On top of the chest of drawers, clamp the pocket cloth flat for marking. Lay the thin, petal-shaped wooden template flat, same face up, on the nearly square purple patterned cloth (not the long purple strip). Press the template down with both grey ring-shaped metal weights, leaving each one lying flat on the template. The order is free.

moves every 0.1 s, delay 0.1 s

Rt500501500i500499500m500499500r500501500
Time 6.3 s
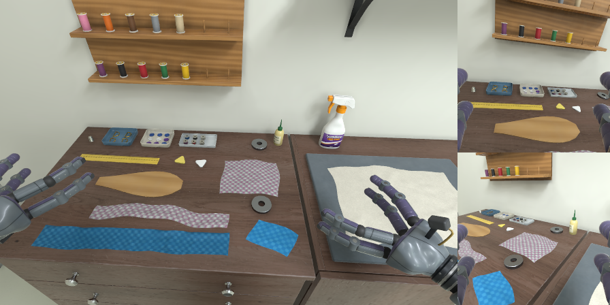C541 R571615335444507582583502556151t522413676i522587676m478587676r478413676e567631185 L400598346520507598598488481151t522588676i522412676m478412676r478588676e372550185

R493500503500499499500t500509500i500491500m500491500r500509500
R482501508499497498500t500512500i500488500m500488500r500512500
R470503513498495497500t500510500i500489500m500489500r500511500
R460503517497493496500t500507500i500490500m500490500r500510500
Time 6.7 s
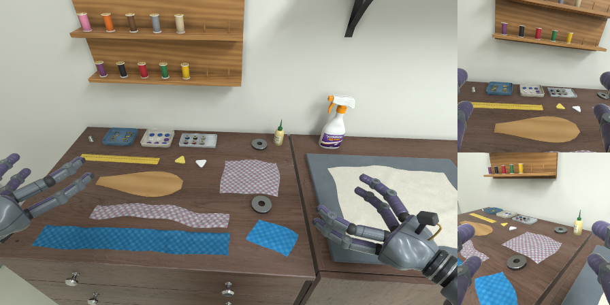C541 R565615338441509581581501559134t522423676i522576676m478576676r478424676e569631186 L400598346520507598598488481151t522588676i522412676m478412676r478588676e372550186

R455503520497492495500t500505500i500496500m500496500r500504500 L500500500
R454503521497491494500t500505500i500496500m500496500r500504500e520509527
R453504520497491494500t500498501i500494501m500494501r500506501e518510532
R452504520497491495500t500510502i500476501m500476501r500524501e517510535
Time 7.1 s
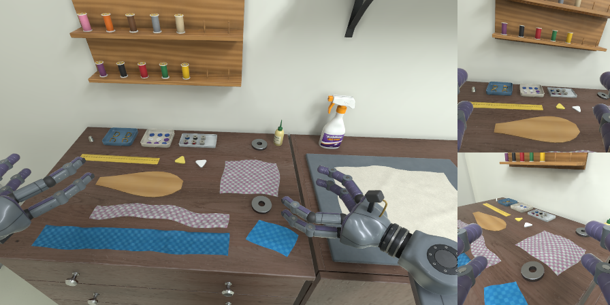C541 R545617346433517572573497568120t522430676i522570676m478570676r478431676e576635195 L400598346520507598598488481151t522588676i522412676m478412676r478588676e371550185

R452504520497491495500t500501500i500498500m500498500r500502500e515509539
R453504520497491494500t500515499i500483499m500483499r500516499e512508543
R452503520497492494500t500497498i500512498m500512498r500488498e508508545
R452504521497492494500i500511499m500511499r500489499e504506548
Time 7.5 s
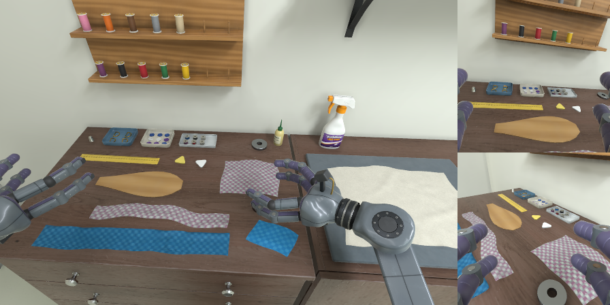C541 R524620355426525562563495578095t522440677i522554677m478554677r478446677e582639212 L400598346520507598598488481151t522588676i522412676m478412676r478588676e372549185

R452504521497491495500e499504550
R452503520497491495500e494503550
R452503520497492495500e490501550
R452503521497492494500e486498550
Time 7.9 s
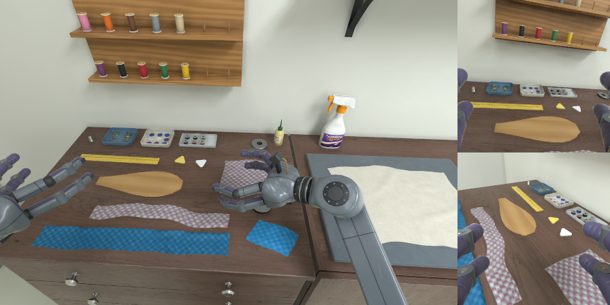C541 R502621363421534551552494585116t522432676i522567676m478567676r478432676e582641233 L400598346520507598598488481151t522588676i522412676m478412676r478588676e372549185

R452503521497491494500e483495550
R452503521497491495500e480492549
R451503520497492495500e478490547
R451504520497492494500e476487546
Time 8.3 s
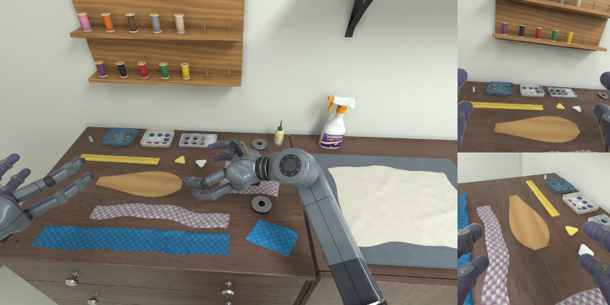C541 R481624372418543539540494592116t522432676i522568676m478568676r478432676e575639255 L400598346520507598598488481151t522588676i522412676m478412676r478588676e372550185

R451504520497492494500e473484545
R451504520497491495500e471480543
R451505520497492495500e469477540
R452508520497492495500e467475538
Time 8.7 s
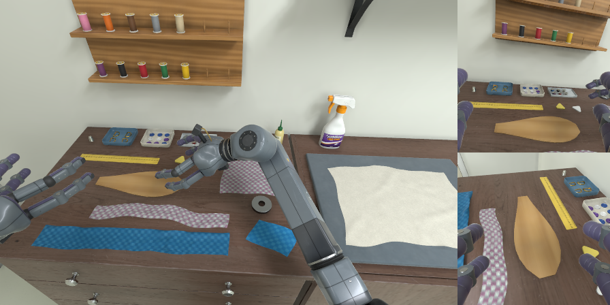C541 R459626381418551525527496596116t522432676i522568676m478568676r478432676e563632275 L400598346520507598598488481151t522588676i522412676m478412676r478588676e372550185

R452512519498492495500e466472535
R453516518498492495500e465469532
R457521515498492495500e465468527
R463528512498493495500e467468523
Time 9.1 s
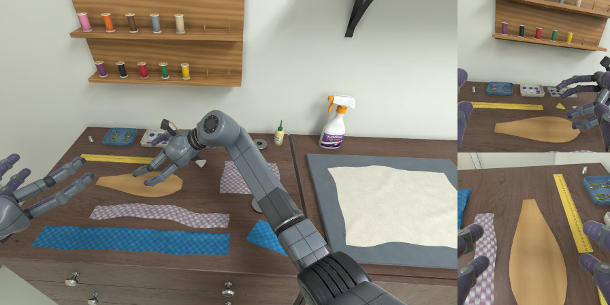C541 R439633388420558512514498599117t522432676i522568676m478568676r478432676e548619291 L400598346520507598598488481151t522588676i522412676m478412676r478588676e372550185

R473529507498495496500e476474517
R484526502499497497500e488483511
R493518500e496493506
R498507500500500500500
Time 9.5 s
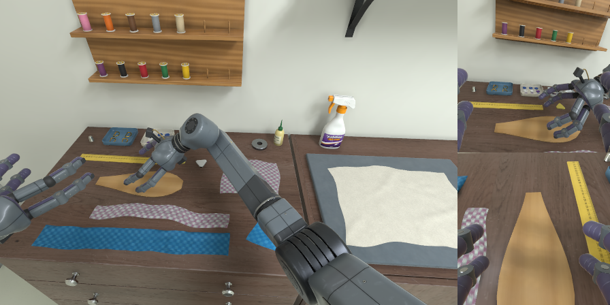C541 R429645391422563505506500600117t522432676i522568676m478568676r478432676e538608298 L400598346520507598598488481151t522588676i522412676m478412676r478588676e372550185

hold
R500499500
hold
R501505500
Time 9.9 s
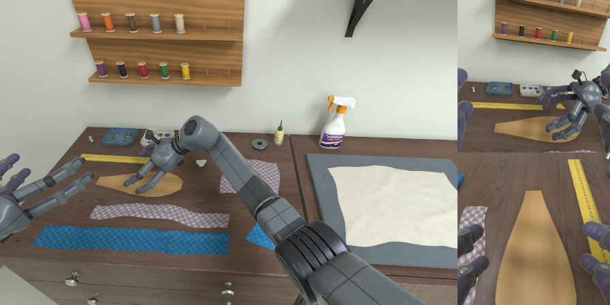C541 R428646391422563505506500600117t522432676i522568676m478568676r478432676e538607299 L400598346520507598597488481151t522588676i522412676m478412676r478588676e372549185

R502511500e503499502
R502515500e504499502
R502516500
R501514499
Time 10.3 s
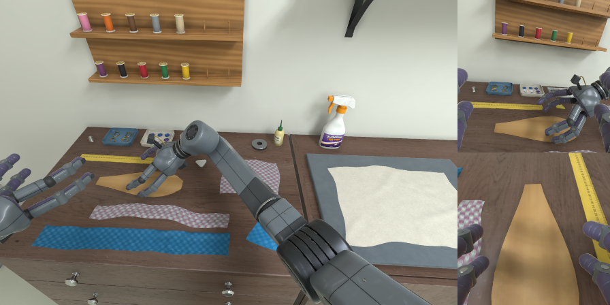C541 R429651391422563505506500600117t522432676i522568676m478568676r478432676e539607299 L400598346520507598597488481151t522588676i522412676m478412676r478588676e372549185

R500509499
R500504500
hold
hold
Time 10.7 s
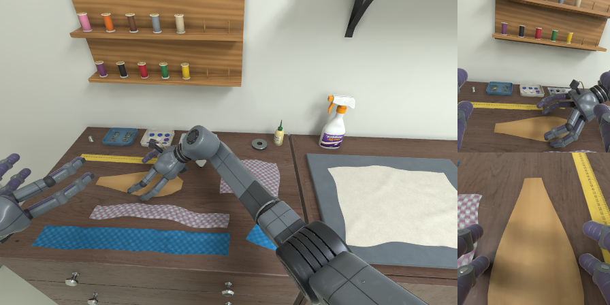C541 R429654391422562505506500600117t522432676i522568676m478568676r478432676e538607299 L400598346520507598597488481151t522588676i522412676m478412676r478588676e372549186

Rt500503500
Rt500513500i500492500m500492500r500508500
Rt500514500i500489500m500489500r500511500
Rt500509500i500489500m500488500r500512500
Ri500489500m500488500r500512500
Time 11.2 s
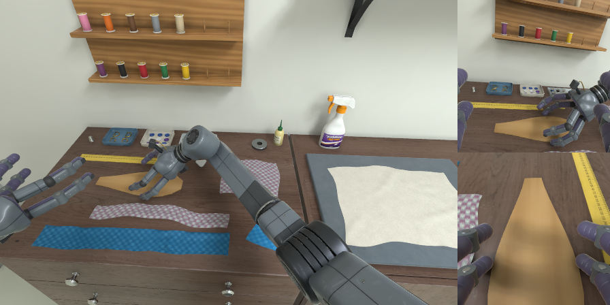C541 R429654391422562505506500600095t522445676i522559676m478561676r478439676e538607299 L400598346520507598597488481151t522588676i522412676m478412676r478588676e372549186

Rt500501500i500496500m500489500r500511500
Rt500503500i500495500m500495500r500505500
Rt500499500i500499500m500499500r500501500
Rt500497500i500495500m500494500r500506500
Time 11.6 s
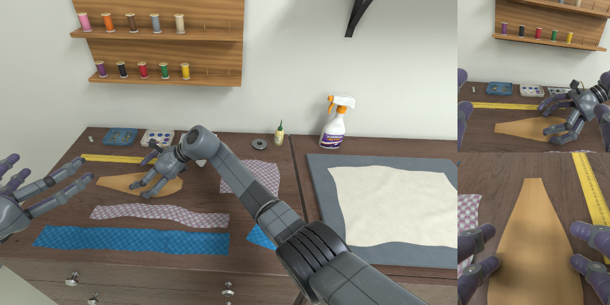C541 R429654391422562505506500600085t522447676i522552676m478555676r478446676e538607299 L400598346520507598597488481151t522588676i522412676m478412676r478588676e372549186

Rt500501500i500491499m500489500r500511500
Rt500504500i500488499m500485499r500515499
hold
hold
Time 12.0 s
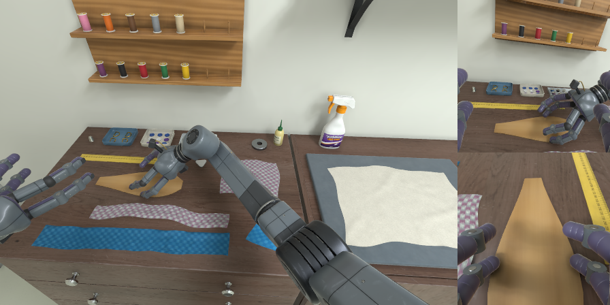C541 R429654391422562505506500600074t522448676i522542675m478555676r478446676e538607299 L400598346520507598597488481151t522588676i522412676m478412676r478588676e372549186

Rt500501500
hold
Rt500499500i500502500m500487499r500512499
R500501500t500499500i500500499m500486499r500514499
R501500500t500501500i500499500m500485499
R501498500t500501500i500499500
R500496500
R500492500
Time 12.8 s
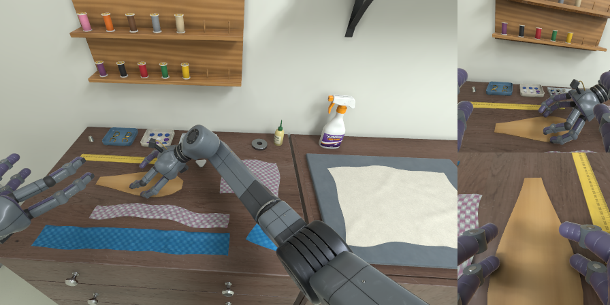C541 R429654391422563505506500600070t522450676i522539675m478555676r478446676e539607299 L400598346520507598597488481151t522588676i522412676m478412676r478588676e372549185

R500488500
R500486500
R500484499
R500483499
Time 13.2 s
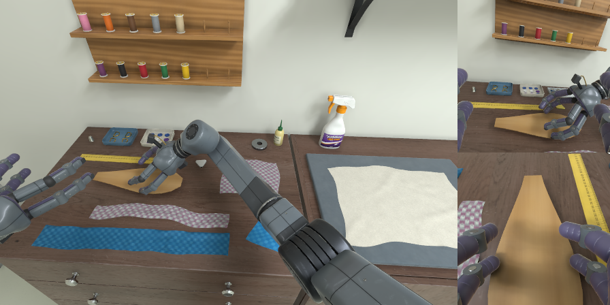C541 R429649391422563505506500600070t522450676i522539675m478555676r478446676e539607300 L400598346520507598597488481151t522588676i522412676m478412676r478588676e372549185

R500487500
hold
R501499500
hold
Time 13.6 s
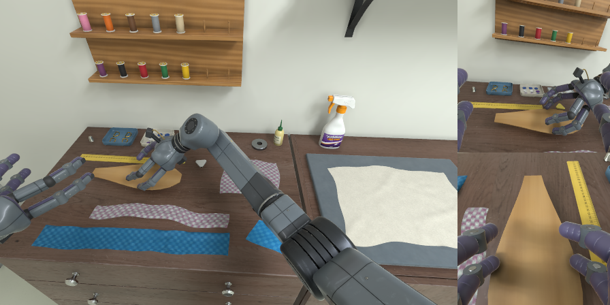C541 R429644391422563505506500600070t522450676i522539675m478555676r478446676e540606300 L400598346520507598597488481151t522588676i522412676m478412676r478588676e372549185

hold
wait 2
R502499500
R512498500
R524496501500501500500
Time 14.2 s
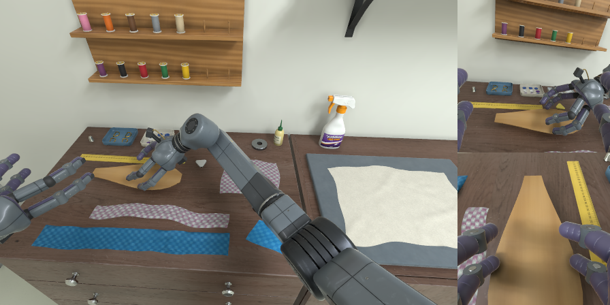C541 R429644391422563505506500600070t522450676i522539675m478555676r478446676e541606300 L400598346520507598597488481151t522588676i522412676m478412676r478588676e372549185

R536494502500502500500
R544492503500502500500e528515493
R549494502500502500500
R550496502500502500500
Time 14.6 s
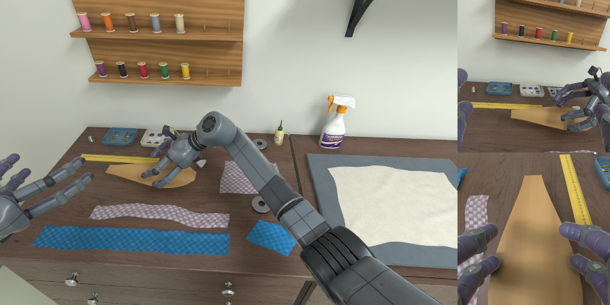C541 R444642392423563507509500600070t522450676i522539675m478555676r478446676e551612298 L400598346520507598597488481151t522588676i522412676m478412676r478588676e371549185

R552498503500502500500
R553499503e529508490
R553500504499502501500e526507490
R552501503499502500500e527505490
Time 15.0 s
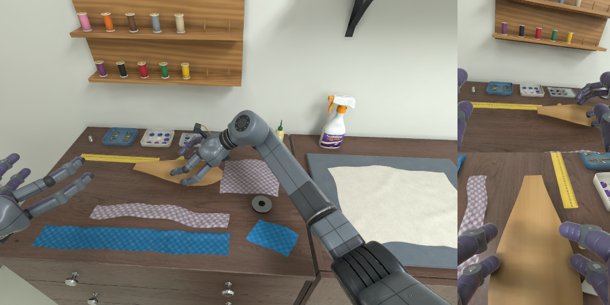C541 R467640393423563510512499599070t522450676i522539675m478555676r478446676e566617294 L400598346520507598597488481151t522588676i522412676m478412676r478588676e372549185

R552501503500502500500e527504490
R552500503500502500500e526503490
R552501503500502500500e525502490
R552501503499502500500e524500490
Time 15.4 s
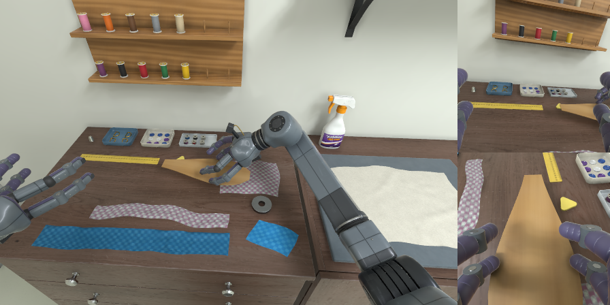C541 R490641394423563513516499599070t522450676i522539675m478555676r478446676e578619289 L400598346520507598597488481151t522588676i522412676m478412676r478588676e372549185

R552502503499503500500e523499491
R552501503e522498491
R552503503500502500500e520498491
R550505503500502500500e519498491
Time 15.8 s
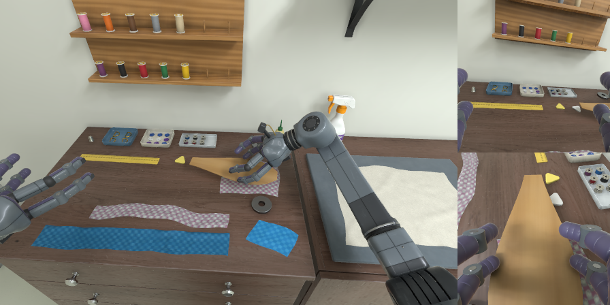C541 R513641396424563515520500598070t522450676i522539675m478555676r478446676e588619284 L400598346520507598597488481151t522588676i522412676m478412676r478588676e372549185

R542510502500502500500e515499492
R533516502500502500500e509500493
R519520501
R507519501
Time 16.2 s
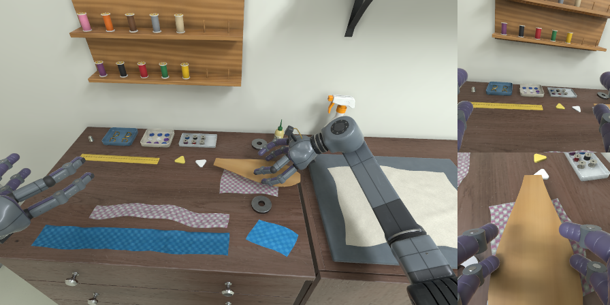C541 R532646397424562518523500597070t522450676i522539675m478555676r478446676e595619281 L400598346520507598598488481151t522588676i522412676m478412676r478588676e371549185

R501514500
R500508500
R500504500
R500503500
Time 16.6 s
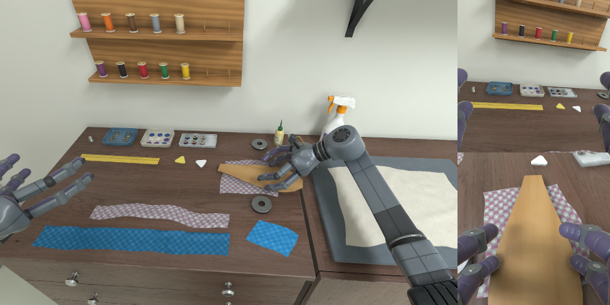C541 R534653397424562518523500597070t522450676i522539675m478555676r478446676e595620280 L400598346520507598597488481151t522588676i522412676m478412676r478588676e372550185

hold
hold
hold
Rt500499500i500502500m500487499r500512499
Rt500494500i500511501m500496500r500504500
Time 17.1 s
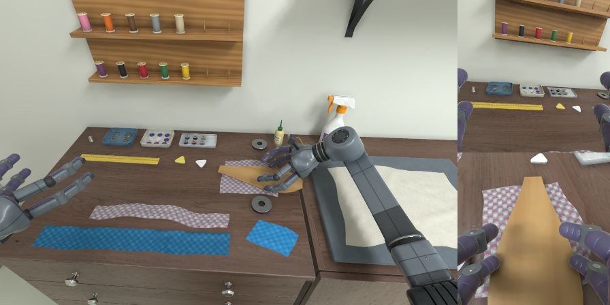C541 R534653397424563518523500597070t522450676i522539675m478555676r478446676e594620280 L400598346520507598597488481151t522588676i522412676m478412676r478588676e372550185

Rt500489500i500520501m500505500r500494500
Rt500489500i500521501m500508500r500491500
Ri500514500m500509500r500490500
Rm500505500r500495500
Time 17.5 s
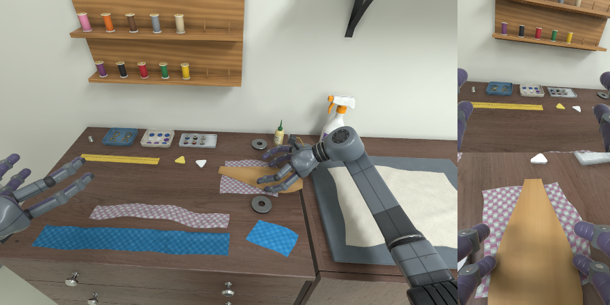C541 R534653397424563518523500597102t522438676i522560676m478561676r478439676e594620280 L400598346520507598597488481151t522588676i522412676m478412676r478588676e372550185

hold
hold
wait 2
R500495500
R500486499
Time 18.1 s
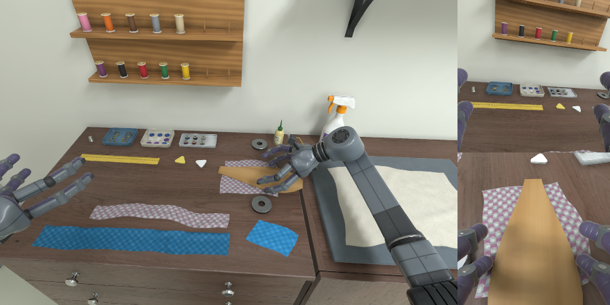C541 R534653397424563518523500597107t522437676i522563676m478563676r478437676e594620280 L400598346520507598597488481151t522588676i522412676m478412676r478588676e372550185

R500480498500504500500t500512500i500492500m500492500r500508500
R499479496501510501500t500514500i500489500m500488500r500512500
R498481491501514501500t500511500i500489500m500488500r500512500
R496482485501516502500t500496500i500499500m500499500r500501500e510515468
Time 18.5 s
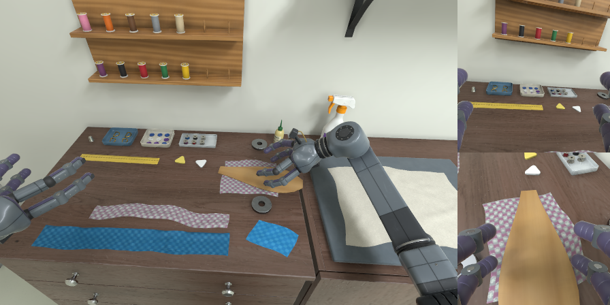C541 R533645396426562526533499594087t522449676i522555676m478555676r478445676e597620277 L400598346520507598597488481151t522588676i522412676m478412676r478588676e372549185

R495485481502516502500t500498500i500495500m500495500r500505500e508516464
R494490479502516502500t500498500m500496500r500504500
R493494477502517502500t500503500m500496500r500504500
R492497476501517503500t500501500i500499500m500499500r500501500
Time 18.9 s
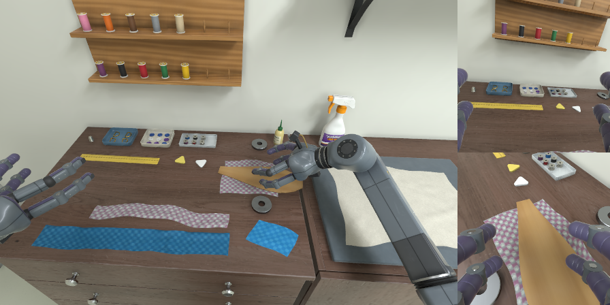C541 R531639388434560546556498583084t522447676i522550676m478549676r478451676e602626262 L400598346520507598597488481151t522588676i522412676m478412676r478588676e372549185

R492499476501516503500t500504499i500494499m500494499r500506499
R492501476502516502500t500503500i500499500m500499500r500501500e500509463
R492503476502517502500t500503500i500497500m500497500r500503500e495510463
R492504476502517502500t500501500i500502500m500503500r500497500e490510464
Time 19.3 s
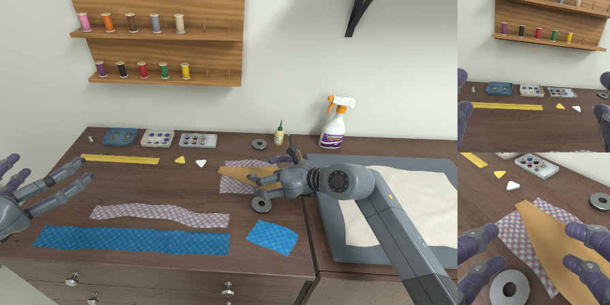C541 R528639378446556563575499566077t522451676i522547676m478547676r478454676e604630245 L400598346520507598597488481151t522588676i522412676m478412676r478588676e371549185

R492508478501516502500i500502500m500502500
R494512482501516502500
R496514488501513501500
R498516494501508500500
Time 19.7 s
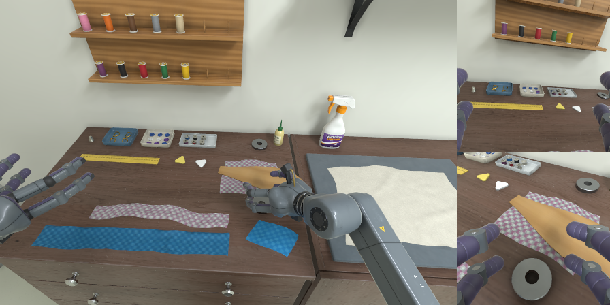C541 R526643370462553575589500545078t522452676i522548676m478548676r478452676e598635229 L400598346520507598597488481151t522588676i522412676m478412676r478588676e372549186

R499513497500504500500
R500507499
hold
hold
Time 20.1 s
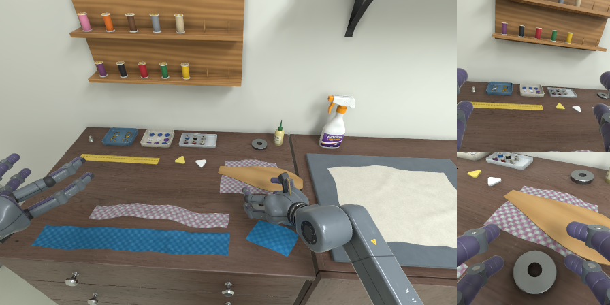C541 R526647369466553578592500540078t522452676i522548676m478548676r478451676e593637224 L400598346520507598597488481151t522588676i522412676m478412676r478588676e372549185

hold
R500506500
R500512500
R500514500
R500512500
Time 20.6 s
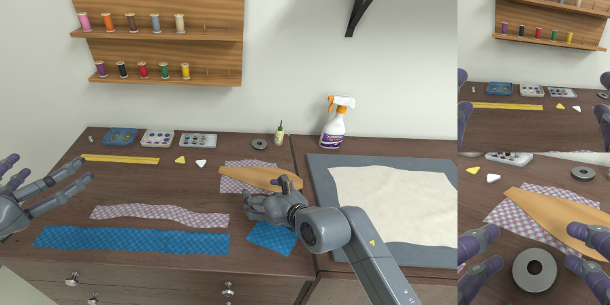C541 R526650369466553578591500540078t522452676i522548676m478548676r478451676e594637224 L400598346520507598597488481151t522588676i522412676m478412676r478588676e372549185

R500509499e497501496
R500506500
R500503500
hold
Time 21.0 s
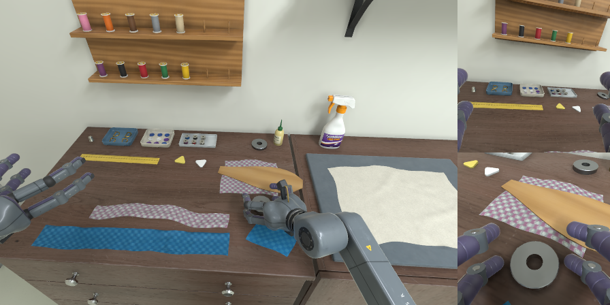C541 R526654369466553578592500540078t522452676i522548676m478548676r478451676e593637222 L400598346520507598598488481151t522588676i522412676m478412676r478588676e372549185

hold
Rt500504500i500496500m500496500r500504500
Rt500512500i500488500m500488500r500512500
Rt500512500i500488500
Rt500511500i500489500m500488500r500512500
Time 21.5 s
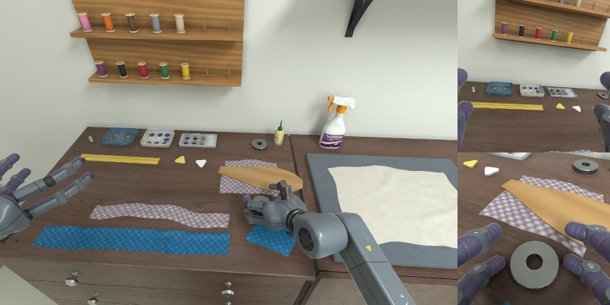C541 R526654369466553578591500540068t522457676i522544676m478545676r478455676e593637222 L400598346520507598598488481151t522588676i522412676m478412676r478588676e372549186

Rt500501500i500498500m500497500r500503500
Rt500503499i500494498m500491498r500508498
Rt500507497i500487496m500484496r500516496
Rt500510497i500484496m500480495r500519495
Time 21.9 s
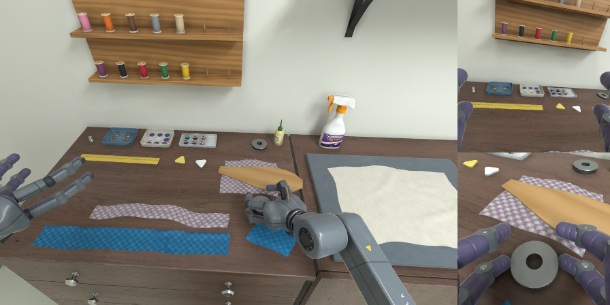C541 R526654369466553578591500540050t522465676i522535675m478540676r478461676e593637222 L400598346520507598598488481151t522588676i522412676m478412676r478588676e372549186

Ri500489497
Ri500496499
R500500500t500498501i500503501m500485497r500515497
R500496500t500499501i500502501m500483497r500516497
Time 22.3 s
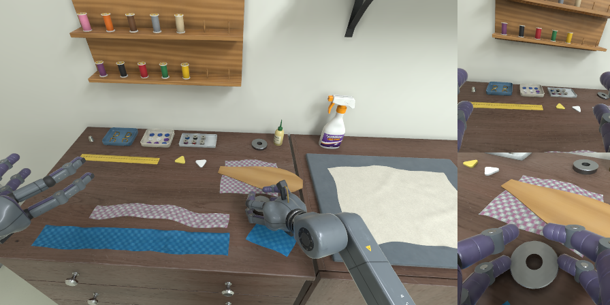C541 R526654369466553578591500540026t522475673i522520672m478539676r478462675e593637222 L400598346520507598597488481151t522588676i522412676m478412676r478588676e372549185

R500492500i500499500m500481496r500518496
R500485501t500501500
R500482500
R500481500t500501499
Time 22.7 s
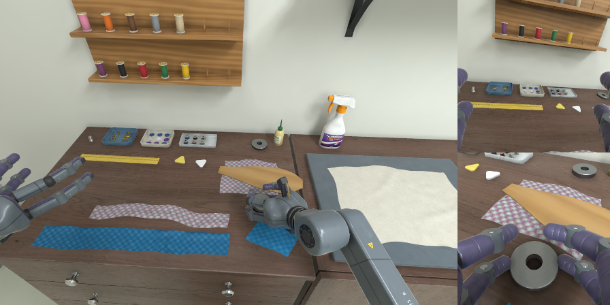C541 R526650369466553578591500540028t522474674i522520672m478539676r478462675e593637223 L400598346520507598597488481151t522588676i522412676m478412676r478588676e372549185

R500481500r500519496
R500488500
hold
hold
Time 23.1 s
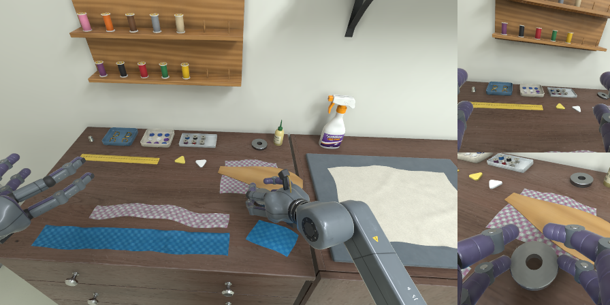C541 R526644369466553578592500540026t522475673i522520672m478539676r478462675e594637225 L400598346520507598598488481151t522588676i522412676m478412676r478588676e372549185

hold
hold
R509496508500502500500e497501503
R519493516500504500500e497502509
R527494524500506500500e499501514
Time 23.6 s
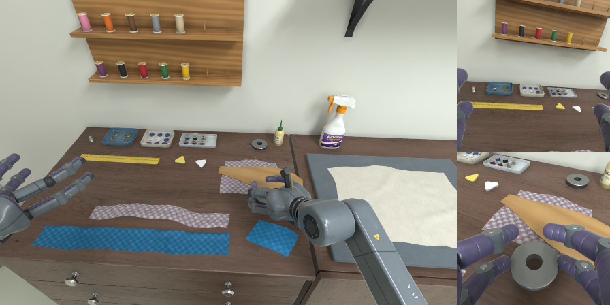C541 R528643371467553578592500538026t522475673i522520672m478538676r478462675e593637226 L400598346520507598598488481151t522588676i522412676m478412676r478588676e372550186

R533497529500507500500e500501517
R536499533500507500500e500500519
R538503533500508500500
R534508529500508500500
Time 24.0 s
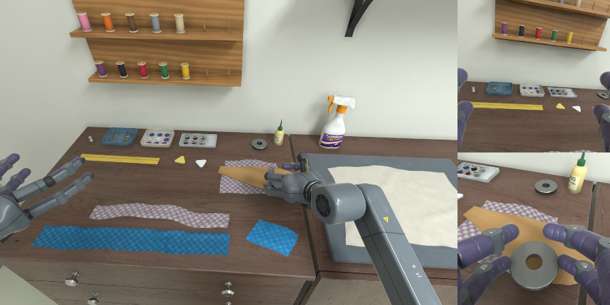C541 R543643385475553581596500529026t522475673i522520672m478538676r478462675e593637233 L400598346520507598598488481151t522588676i522412676m478412676r478588676e372549185

R527513523500507500500
R516516514
R507517506
R502512501501501499500e496502497
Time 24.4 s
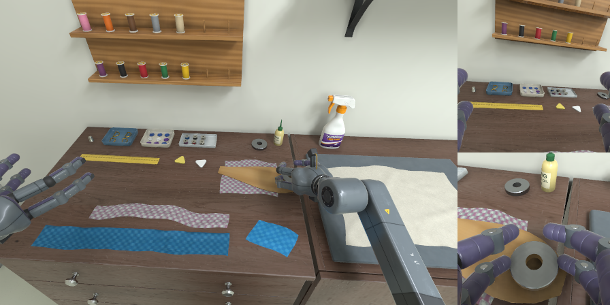C541 R553649394481553583598501522026t522475673i522520672m478538676r478462675e593637238 L400598346520507598598488481151t522588676i522412676m478412676r478588676e372549185

R501507499e495503496
R500504499
R500503499
hold
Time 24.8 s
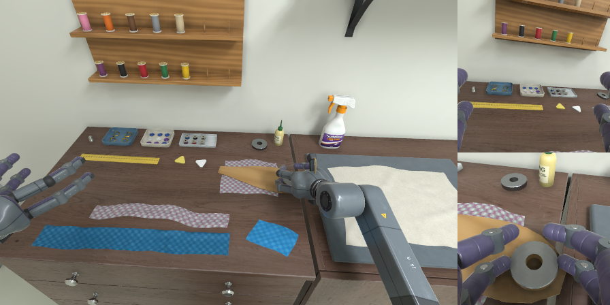C541 R554652394482553583598500521026t522475673i522520672m478538676r478462675e592637238 L400598346520507598597488481151t522588676i522412676m478412676r478588676e372549185

R500500500
hold
hold
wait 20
Rr500518496 L510502507499501501500t500496500i500504500m500504500r500496500
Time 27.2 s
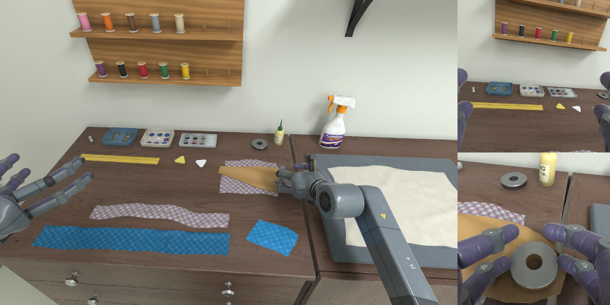C541 R554652394482553583598500521026t522475673i522520672m478538676r478462675e592637237 L400598346520507598598488481151t522588676i522412676m478412676r478588676e372549185

R500497499t500495501i500506501m500488497r500512497 L521505516499503501500t500488500i500512500m500512500r500488500
R500490500t500486503i500518504m500499500r500501500 L531507524498504502500t500488500i500512500m500512500r500488500
R500484500t500481503i500525504m500507500r500493500 L534508526497505503500t500491500i500511500m500511500r500489500
R500487499t500485501i500520502m500508500r500492500 L523505516t500494500i500511500m500511500r500489500e489516522
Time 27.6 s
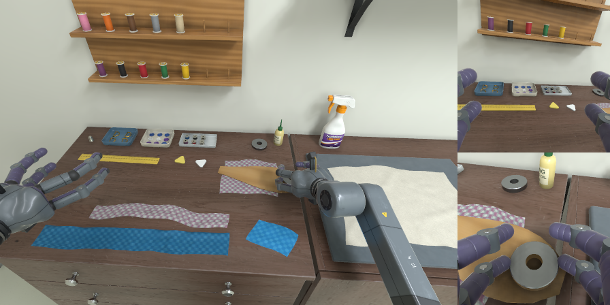C541 R554650394482552583598500521048t522465675i522531675m478540676r478460676e592637238 L410600354524510597597490477131t522575676i522425676m478425676r478575676e367558191

Rt500492500 Lt500495500i500511500m500511500r500489500e495499510
Ri500504500 Lt500495500i500511500m500511500r500489500
Rm500501500 Lt500493500i500511500m500511500r500489500e497489504
Lt500492500i500511500m500511500r500489500e496485508
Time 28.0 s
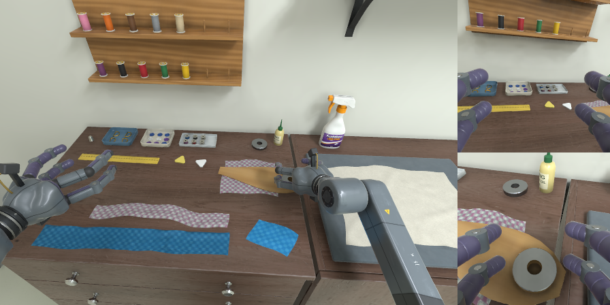C541 R554647394482553583598500521074t522453675i522546676m478547676r478453675e592637239 L414601356526511596596491475110t522568676i522438676m478438676r478562676e364561197

R500498500t500496500i500505500m500504500r500496500 L503501503500501500500t500491500i500511500m500511500r500489500e495488512
R504484493t500487500i500513500m500513500r500487500 L518504514499503501500t500491500i500505500m500505500r500495500e489501526
R509468485500501500500t500487500i500513500m500513500r500487500 L533507525498504502500t500491500i500504500m500504500r500496500e485516541
R513466476500502500500r500491500 L540508530497505503500t500491500e485517551
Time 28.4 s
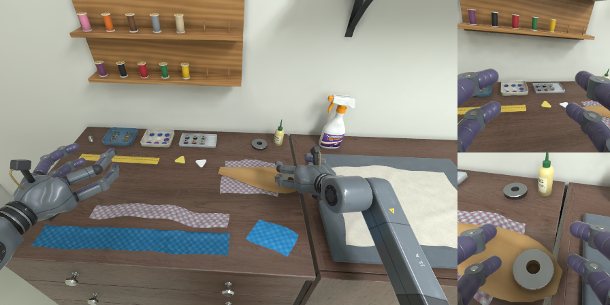C541 R555642391483552583598500521091t522444676i522555676m478554676r478445676e593637238 L420603360529513595596492472088t522556676i522449676m478449676r478551676e361557204

R516469470499503500500e508498479 L540510530497506503500t500499499i500508499m500508499r500492499e486506557
R519471465e510496474 L541510530498506503500t500499500i500501500m500501500r500499500e489497563
R521475462500502500500e512494469 L542510530497505503500t500493499i500509499m500509499r500491499e494496565
R522477461500503501500e512492465 L543510531497505503500t500497500i500498500m500498500r500502500
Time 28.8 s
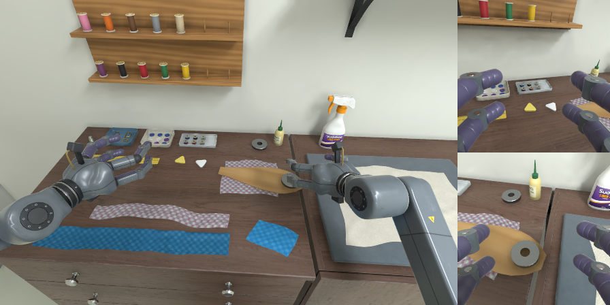C541 R563629377485553584598500517101t522439675i522560676m478560676r478440676e598635229 L438607374536518591593494464079t522551676i522453676m478453676r478546676e355561229

R522478460e509490464 L543510530497506503500r500503500
R521480461499502500500e506490464 L542509531497506503500
R520481464500502499500e503490466 L542510531497505503500
R517484471500502499500 L542510531497505503500
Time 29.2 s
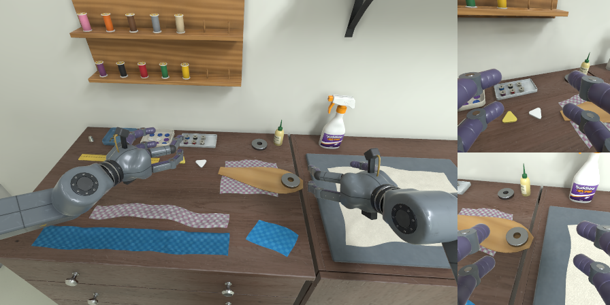C541 R572619360488552584599500514102t522439675i522560676m478560676r478440676e602631213 L457612388544524587590496456077t522549676i522452676m478452676r478548676e357560256

R513489478 L542510531497506503500
R507495488 L542509531497506503500
L542510531497506503500
L542510531497506503500
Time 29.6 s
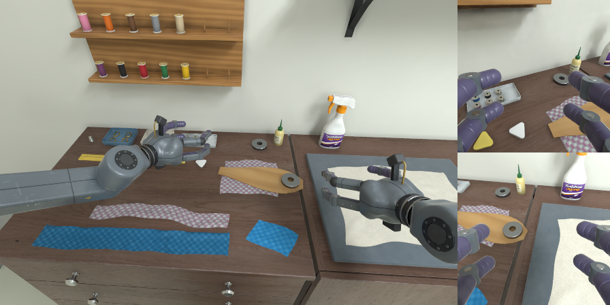C541 R576615352489553584599500513102t522439675i522560676m478560676r478440676e602628203 L475616401550530581585498448077t522549676i522452676m478452676r478548676e365559280

L543509531497506503500
L543509531497505503500e538491544
L542509531497505504500
L541509532497506504500
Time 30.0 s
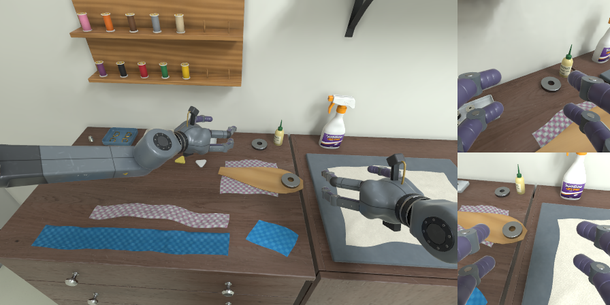C541 R576615352490553584599500512102t522439675i522560676m478560676r478440676e602628203 L494621415555536575581499441077t522549676i522452676m478452676r478548676e380558299

L541511531497506503500
R500499500 L541512531497506503500
L541514530497506503500
L540518530497506503500
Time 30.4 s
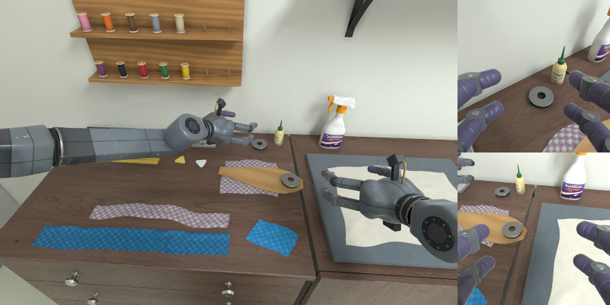C541 R576615352490553584599499512102t522439675i522560676m478560676r478440676e602628203 L513627428561542568575500433077t522549676i522452676m478452676r478548676e398562313

L538522529497505503500
L533528526498505503500
L527532521498505503500
L517531514498503502500
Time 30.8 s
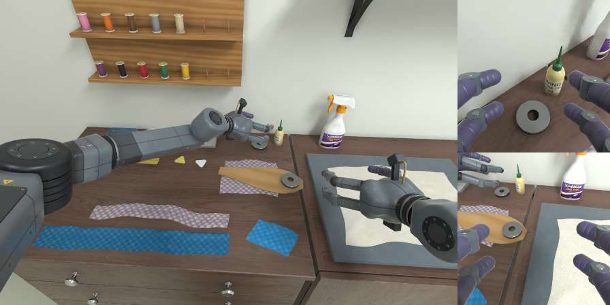C541 R576615352490553584599500512102t522439675i522560676m478560676r478440676e602628204 L529638440564547560568500427077t522549676i522452676m478452676r478548676e419576320

L509525509499501501500
L502515504500500501500
L500505501
hold
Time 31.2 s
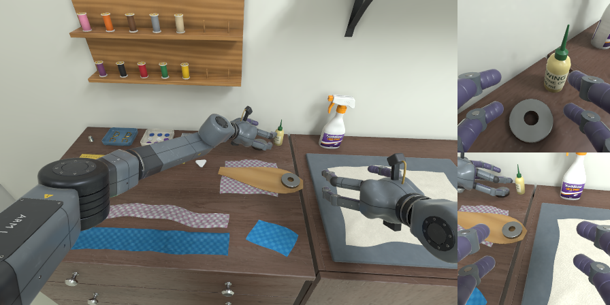C541 R576615352490553584599500513102t522439675i522560676m478560676r478440676e602628204 L533647443565549558566499425077t522549676i522452676m478452676r478548676e432587319

hold
L500506500
L500512501
L501514501
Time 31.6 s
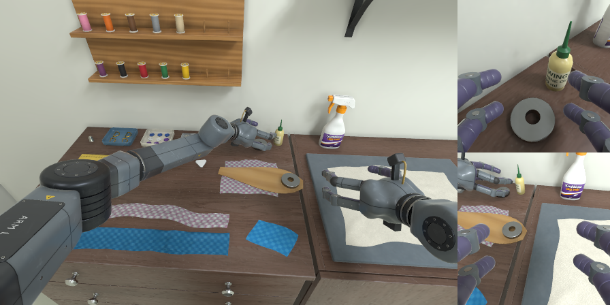C541 R576615352490553584599500513102t522439675i522560676m478560676r478440676e602628204 L532649443565550558567500425077t522549676i522452676m478452676r478548676e433587319

L500512500
L500509500
L500506500
hold
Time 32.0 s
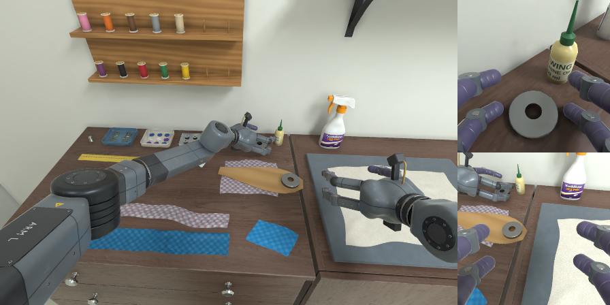C541 R576615352490553584599500513102t522439675i522560676m478560676r478440676e602628204 L533654444565549558567500425077t522549676i522452676m478452676r478548676e437591318

L499501500
hold
Lm500499500
Lt500496500i500504500m500504500r500496500
Lt500488500i500512500m500512500r500488500
Lt500488500i500512500
Lt500489500i500511500m500512500r500488500
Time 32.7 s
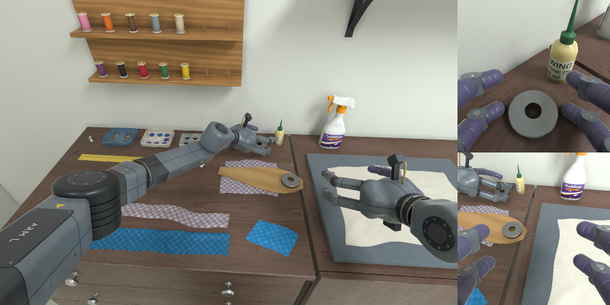C541 R576615352490553584599500513102t522439675i522560676m478560676r478440676e602628204 L533654444565549558567500425068t522544676i522457676m478455676r478545676e437592318

Lt500498499i500503499m500504499r500496499
Lt500496499i500508498m500511498r500489498
Lt500492498i500514497m500518496r500482496
Lt500491497i500514496m500520495r500480495
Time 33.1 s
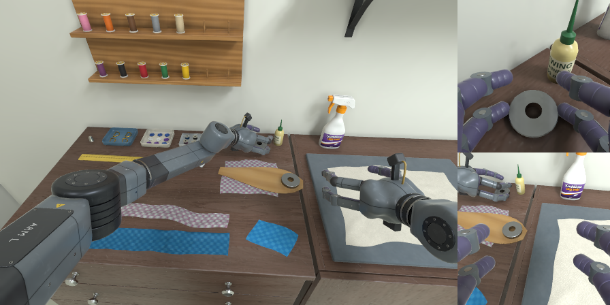C541 R576615352490553584599500513102t522439675i522560676m478560676r478440676e602628204 L533654444565549558567500426049t522535675i522467675m478461676r478540676e437592318

Lt500494498
Li500503499
Lt500502501i500497501m500515497r500485497
L500497499t500501500i500498501m500517496r500483496
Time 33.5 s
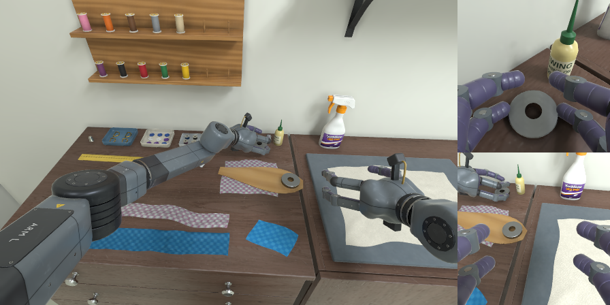C541 R576615352490553584599500513102t522439675i522560676m478560676r478440676e602628204 L533654444565549558567500426026t522526673i522480671m478461675r478539675e437592318

L500492499i500501500m500519496r500481496
L500485500t500499500
L500481501t500499500
L500480500
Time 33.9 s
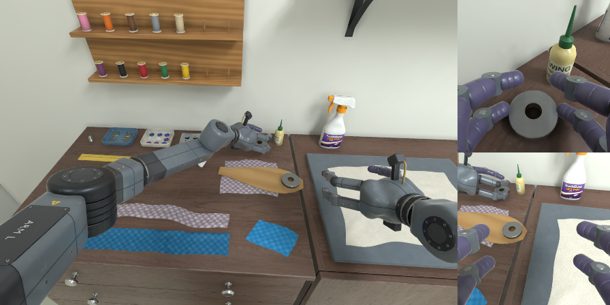C541 R576615352490553584599500513102t522439675i522560676m478560676r478440676e602628203 L533651443565549558567500426028t522527673i522479672m478461675r478539675e435590318

L500481500
L500488500
hold
L500499499
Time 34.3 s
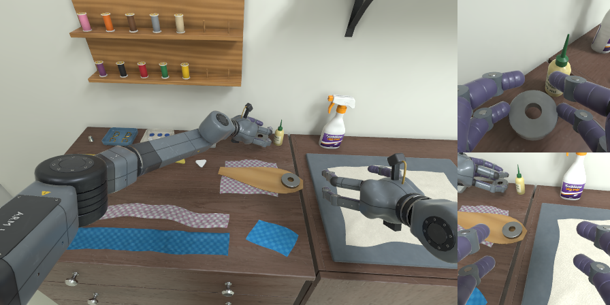C541 R576615352490553584599500513102t522439675i522560676m478560676r478440676e602628203 L533644444565549558567500426027t522526673i522480672m478461675r478539675e432585320

hold
hold
hold
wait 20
L501496489500503500500e488494500
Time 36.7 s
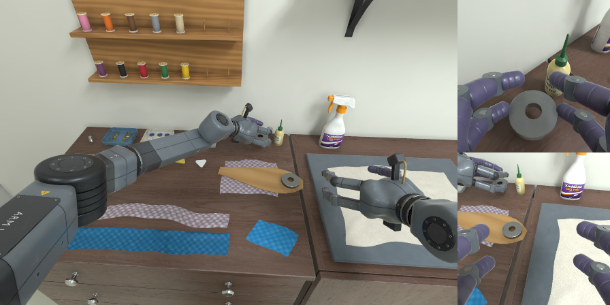C541 R576615352490553584599500513102t522439675i522560676m478560676r478440676e602628203 L533644443565549558567500425027t522526673i522480672m478461675r478539675e432585320

L502493476500507500500e477491499
L502493466500509500500
L504496458500510500500
L505498453500512500500
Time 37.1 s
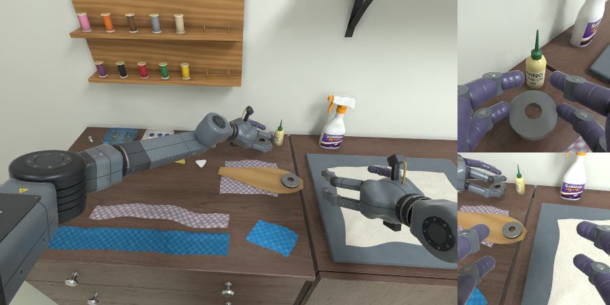C541 R576615352490553584599500513102t522439675i522560676m478560676r478440676e602628203 L534642432570549551559500419027t522526673i522480672m478461675r478539675e424582319

L505499451500513500500
L505502450500513500500
L506505451499513499500
L505508457499512499500e486517488
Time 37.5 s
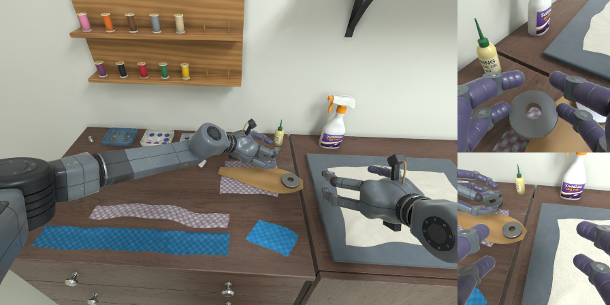C541 R576615352489553584599500513102t522439675i522560676m478560676r478440676e602628203 L537643410578549538544501410027t522526673i522480672m478461675r478539675e411582315

L504512466500511500500e492521488
L502516479500507500500e497520490
R500500500 L501517490
L501513496
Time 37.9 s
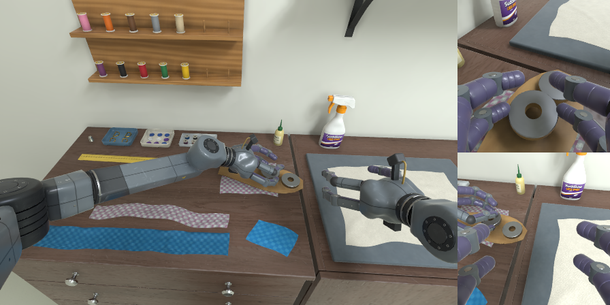C541 R576615352489553584599500513102t522439675i522560676m478560676r478440676e602628203 L538648397582549528532500405027t522526673i522480672m478461675r478539675e406589310

L501507499
L500503500e502508497
L499502500e502508497
L499502499e501504498
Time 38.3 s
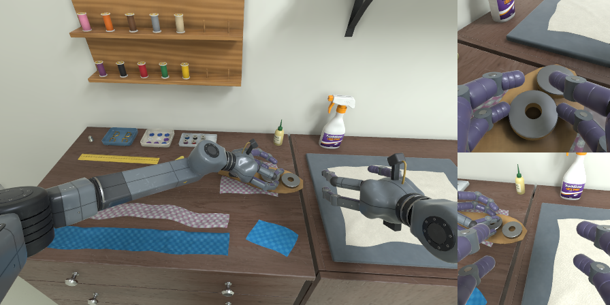C541 R576615352490553584599500513102t522439675i522560676m478560676r478440676e602628204 L538652397582549528532500405027t522526673i522480672m478461675r478539675e407594309

hold
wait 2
L500500500t500501500i500498500m500517496r500483496
L500501500t500505501i500492502m500511498r500489498
Lt500517503i500478504m500496500r500504500
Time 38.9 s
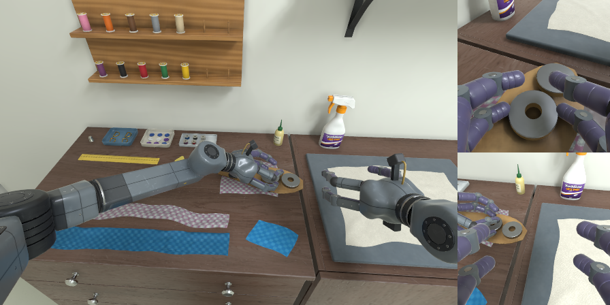C541 R576615352490553584599500513102t522439675i522560676m478560676r478440676e602628203 L538652397582549528532500405027t522526673i522480672m478461675r478539675e408595308

Lt500519503i500476504m500492501r500508501
Lm500492500r500508500
hold
Lm500498500r500502500
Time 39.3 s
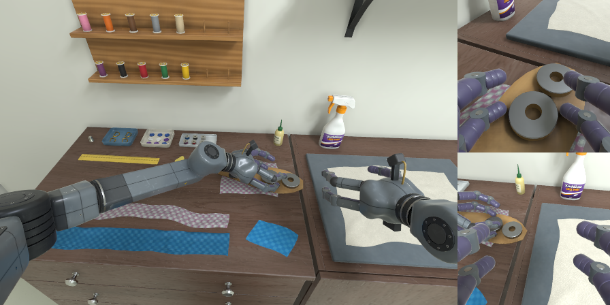C541 R576615352490553584599500513102t522439675i522560676m478560676r478440676e602628203 L538652397583549528532500405070t522545676i522456676m478455676r478545676e408595308

L499499500
L499491500m500501500
L499482499t500504500i500495500m500497500r500503500
L498473495t500513500i500487500m500488500r500512500
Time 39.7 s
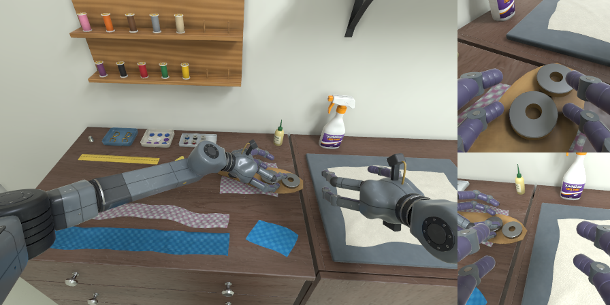C541 R576615352490553584599500513102t522439675i522560676m478560676r478440676e602628203 L538651397582549528532500405073t522546676i522454676m478453676r478547676e407594308

L495467490499500501500t500513500i500487500m500487500r500513500
L491463484499501502500
L487463478499501502500
L484466473499501502500
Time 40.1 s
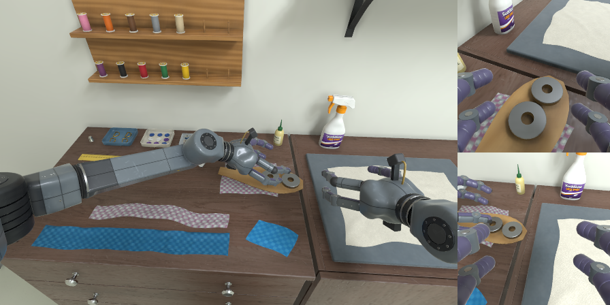C541 R576615352490553584599500513102t522439675i522560676m478560676r478440676e602628203 L536637393582550528532500405099t522560676i522441676m478441676r478559676e400584309

L483468471499501502500e473467491
L484472471
L485475473499501501500
L487481478
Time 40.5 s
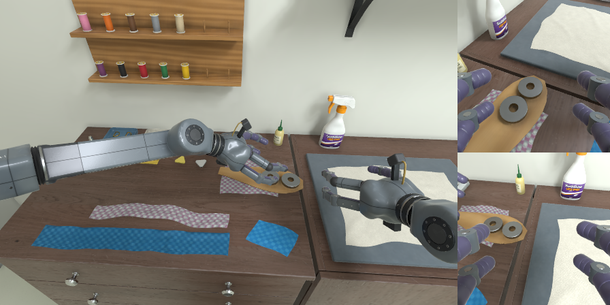C541 R576615352490553584599500513102t522439675i522560676m478560676r478440676e602628203 L529623381581552528532500405101t522560676i522440676m478440676r478560676e388570305

L491486485499501501500
L495494492
hold
hold
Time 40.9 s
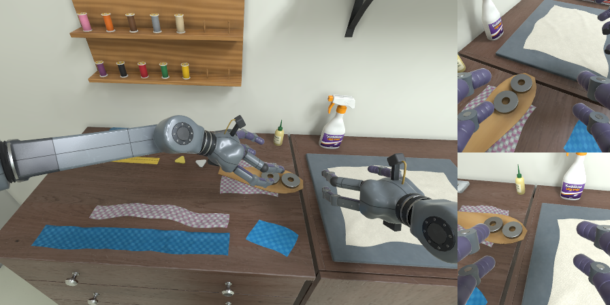C541 R576615352490553584599500513102t522439675i522560676m478560676r478440676e602628204 L524617374580553527532500405101t522560676i522440676m478440676r478560676e382565301

L501500500500500500500
hold
hold
hold
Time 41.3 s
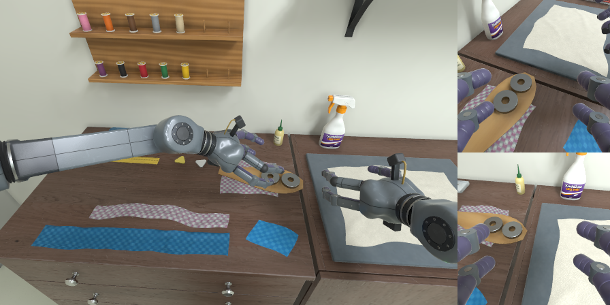C541 R576615352490553584599500513102t522439675i522560676m478560676r478440676e602628204 L525617373580554527532500405101t522560676i522440676m478440676r478560676e382565301

hold
hold
hold
hold
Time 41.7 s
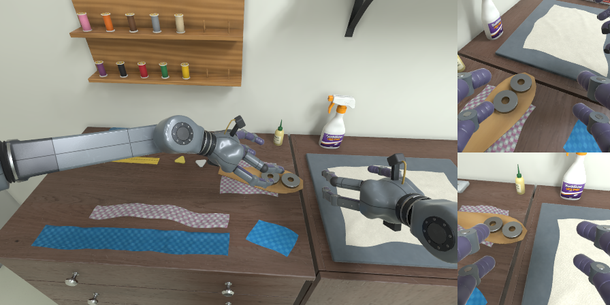C541 R576615352490553584599500513102t522439675i522560676m478560676r478440676e602628204 L525617373580554527532500405101t522560676i522440676m478440676r478560676e382565301

hold
hold
hold
hold
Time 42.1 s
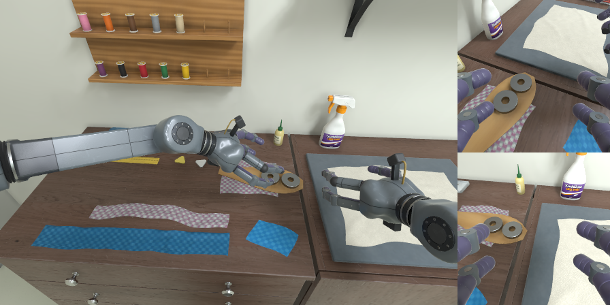C541 R576615352490553584599500513102t522439675i522560676m478560676r478440676e602628204 L525617373580554527532500405101t522560676i522440676m478440676r478560676e382565301

done
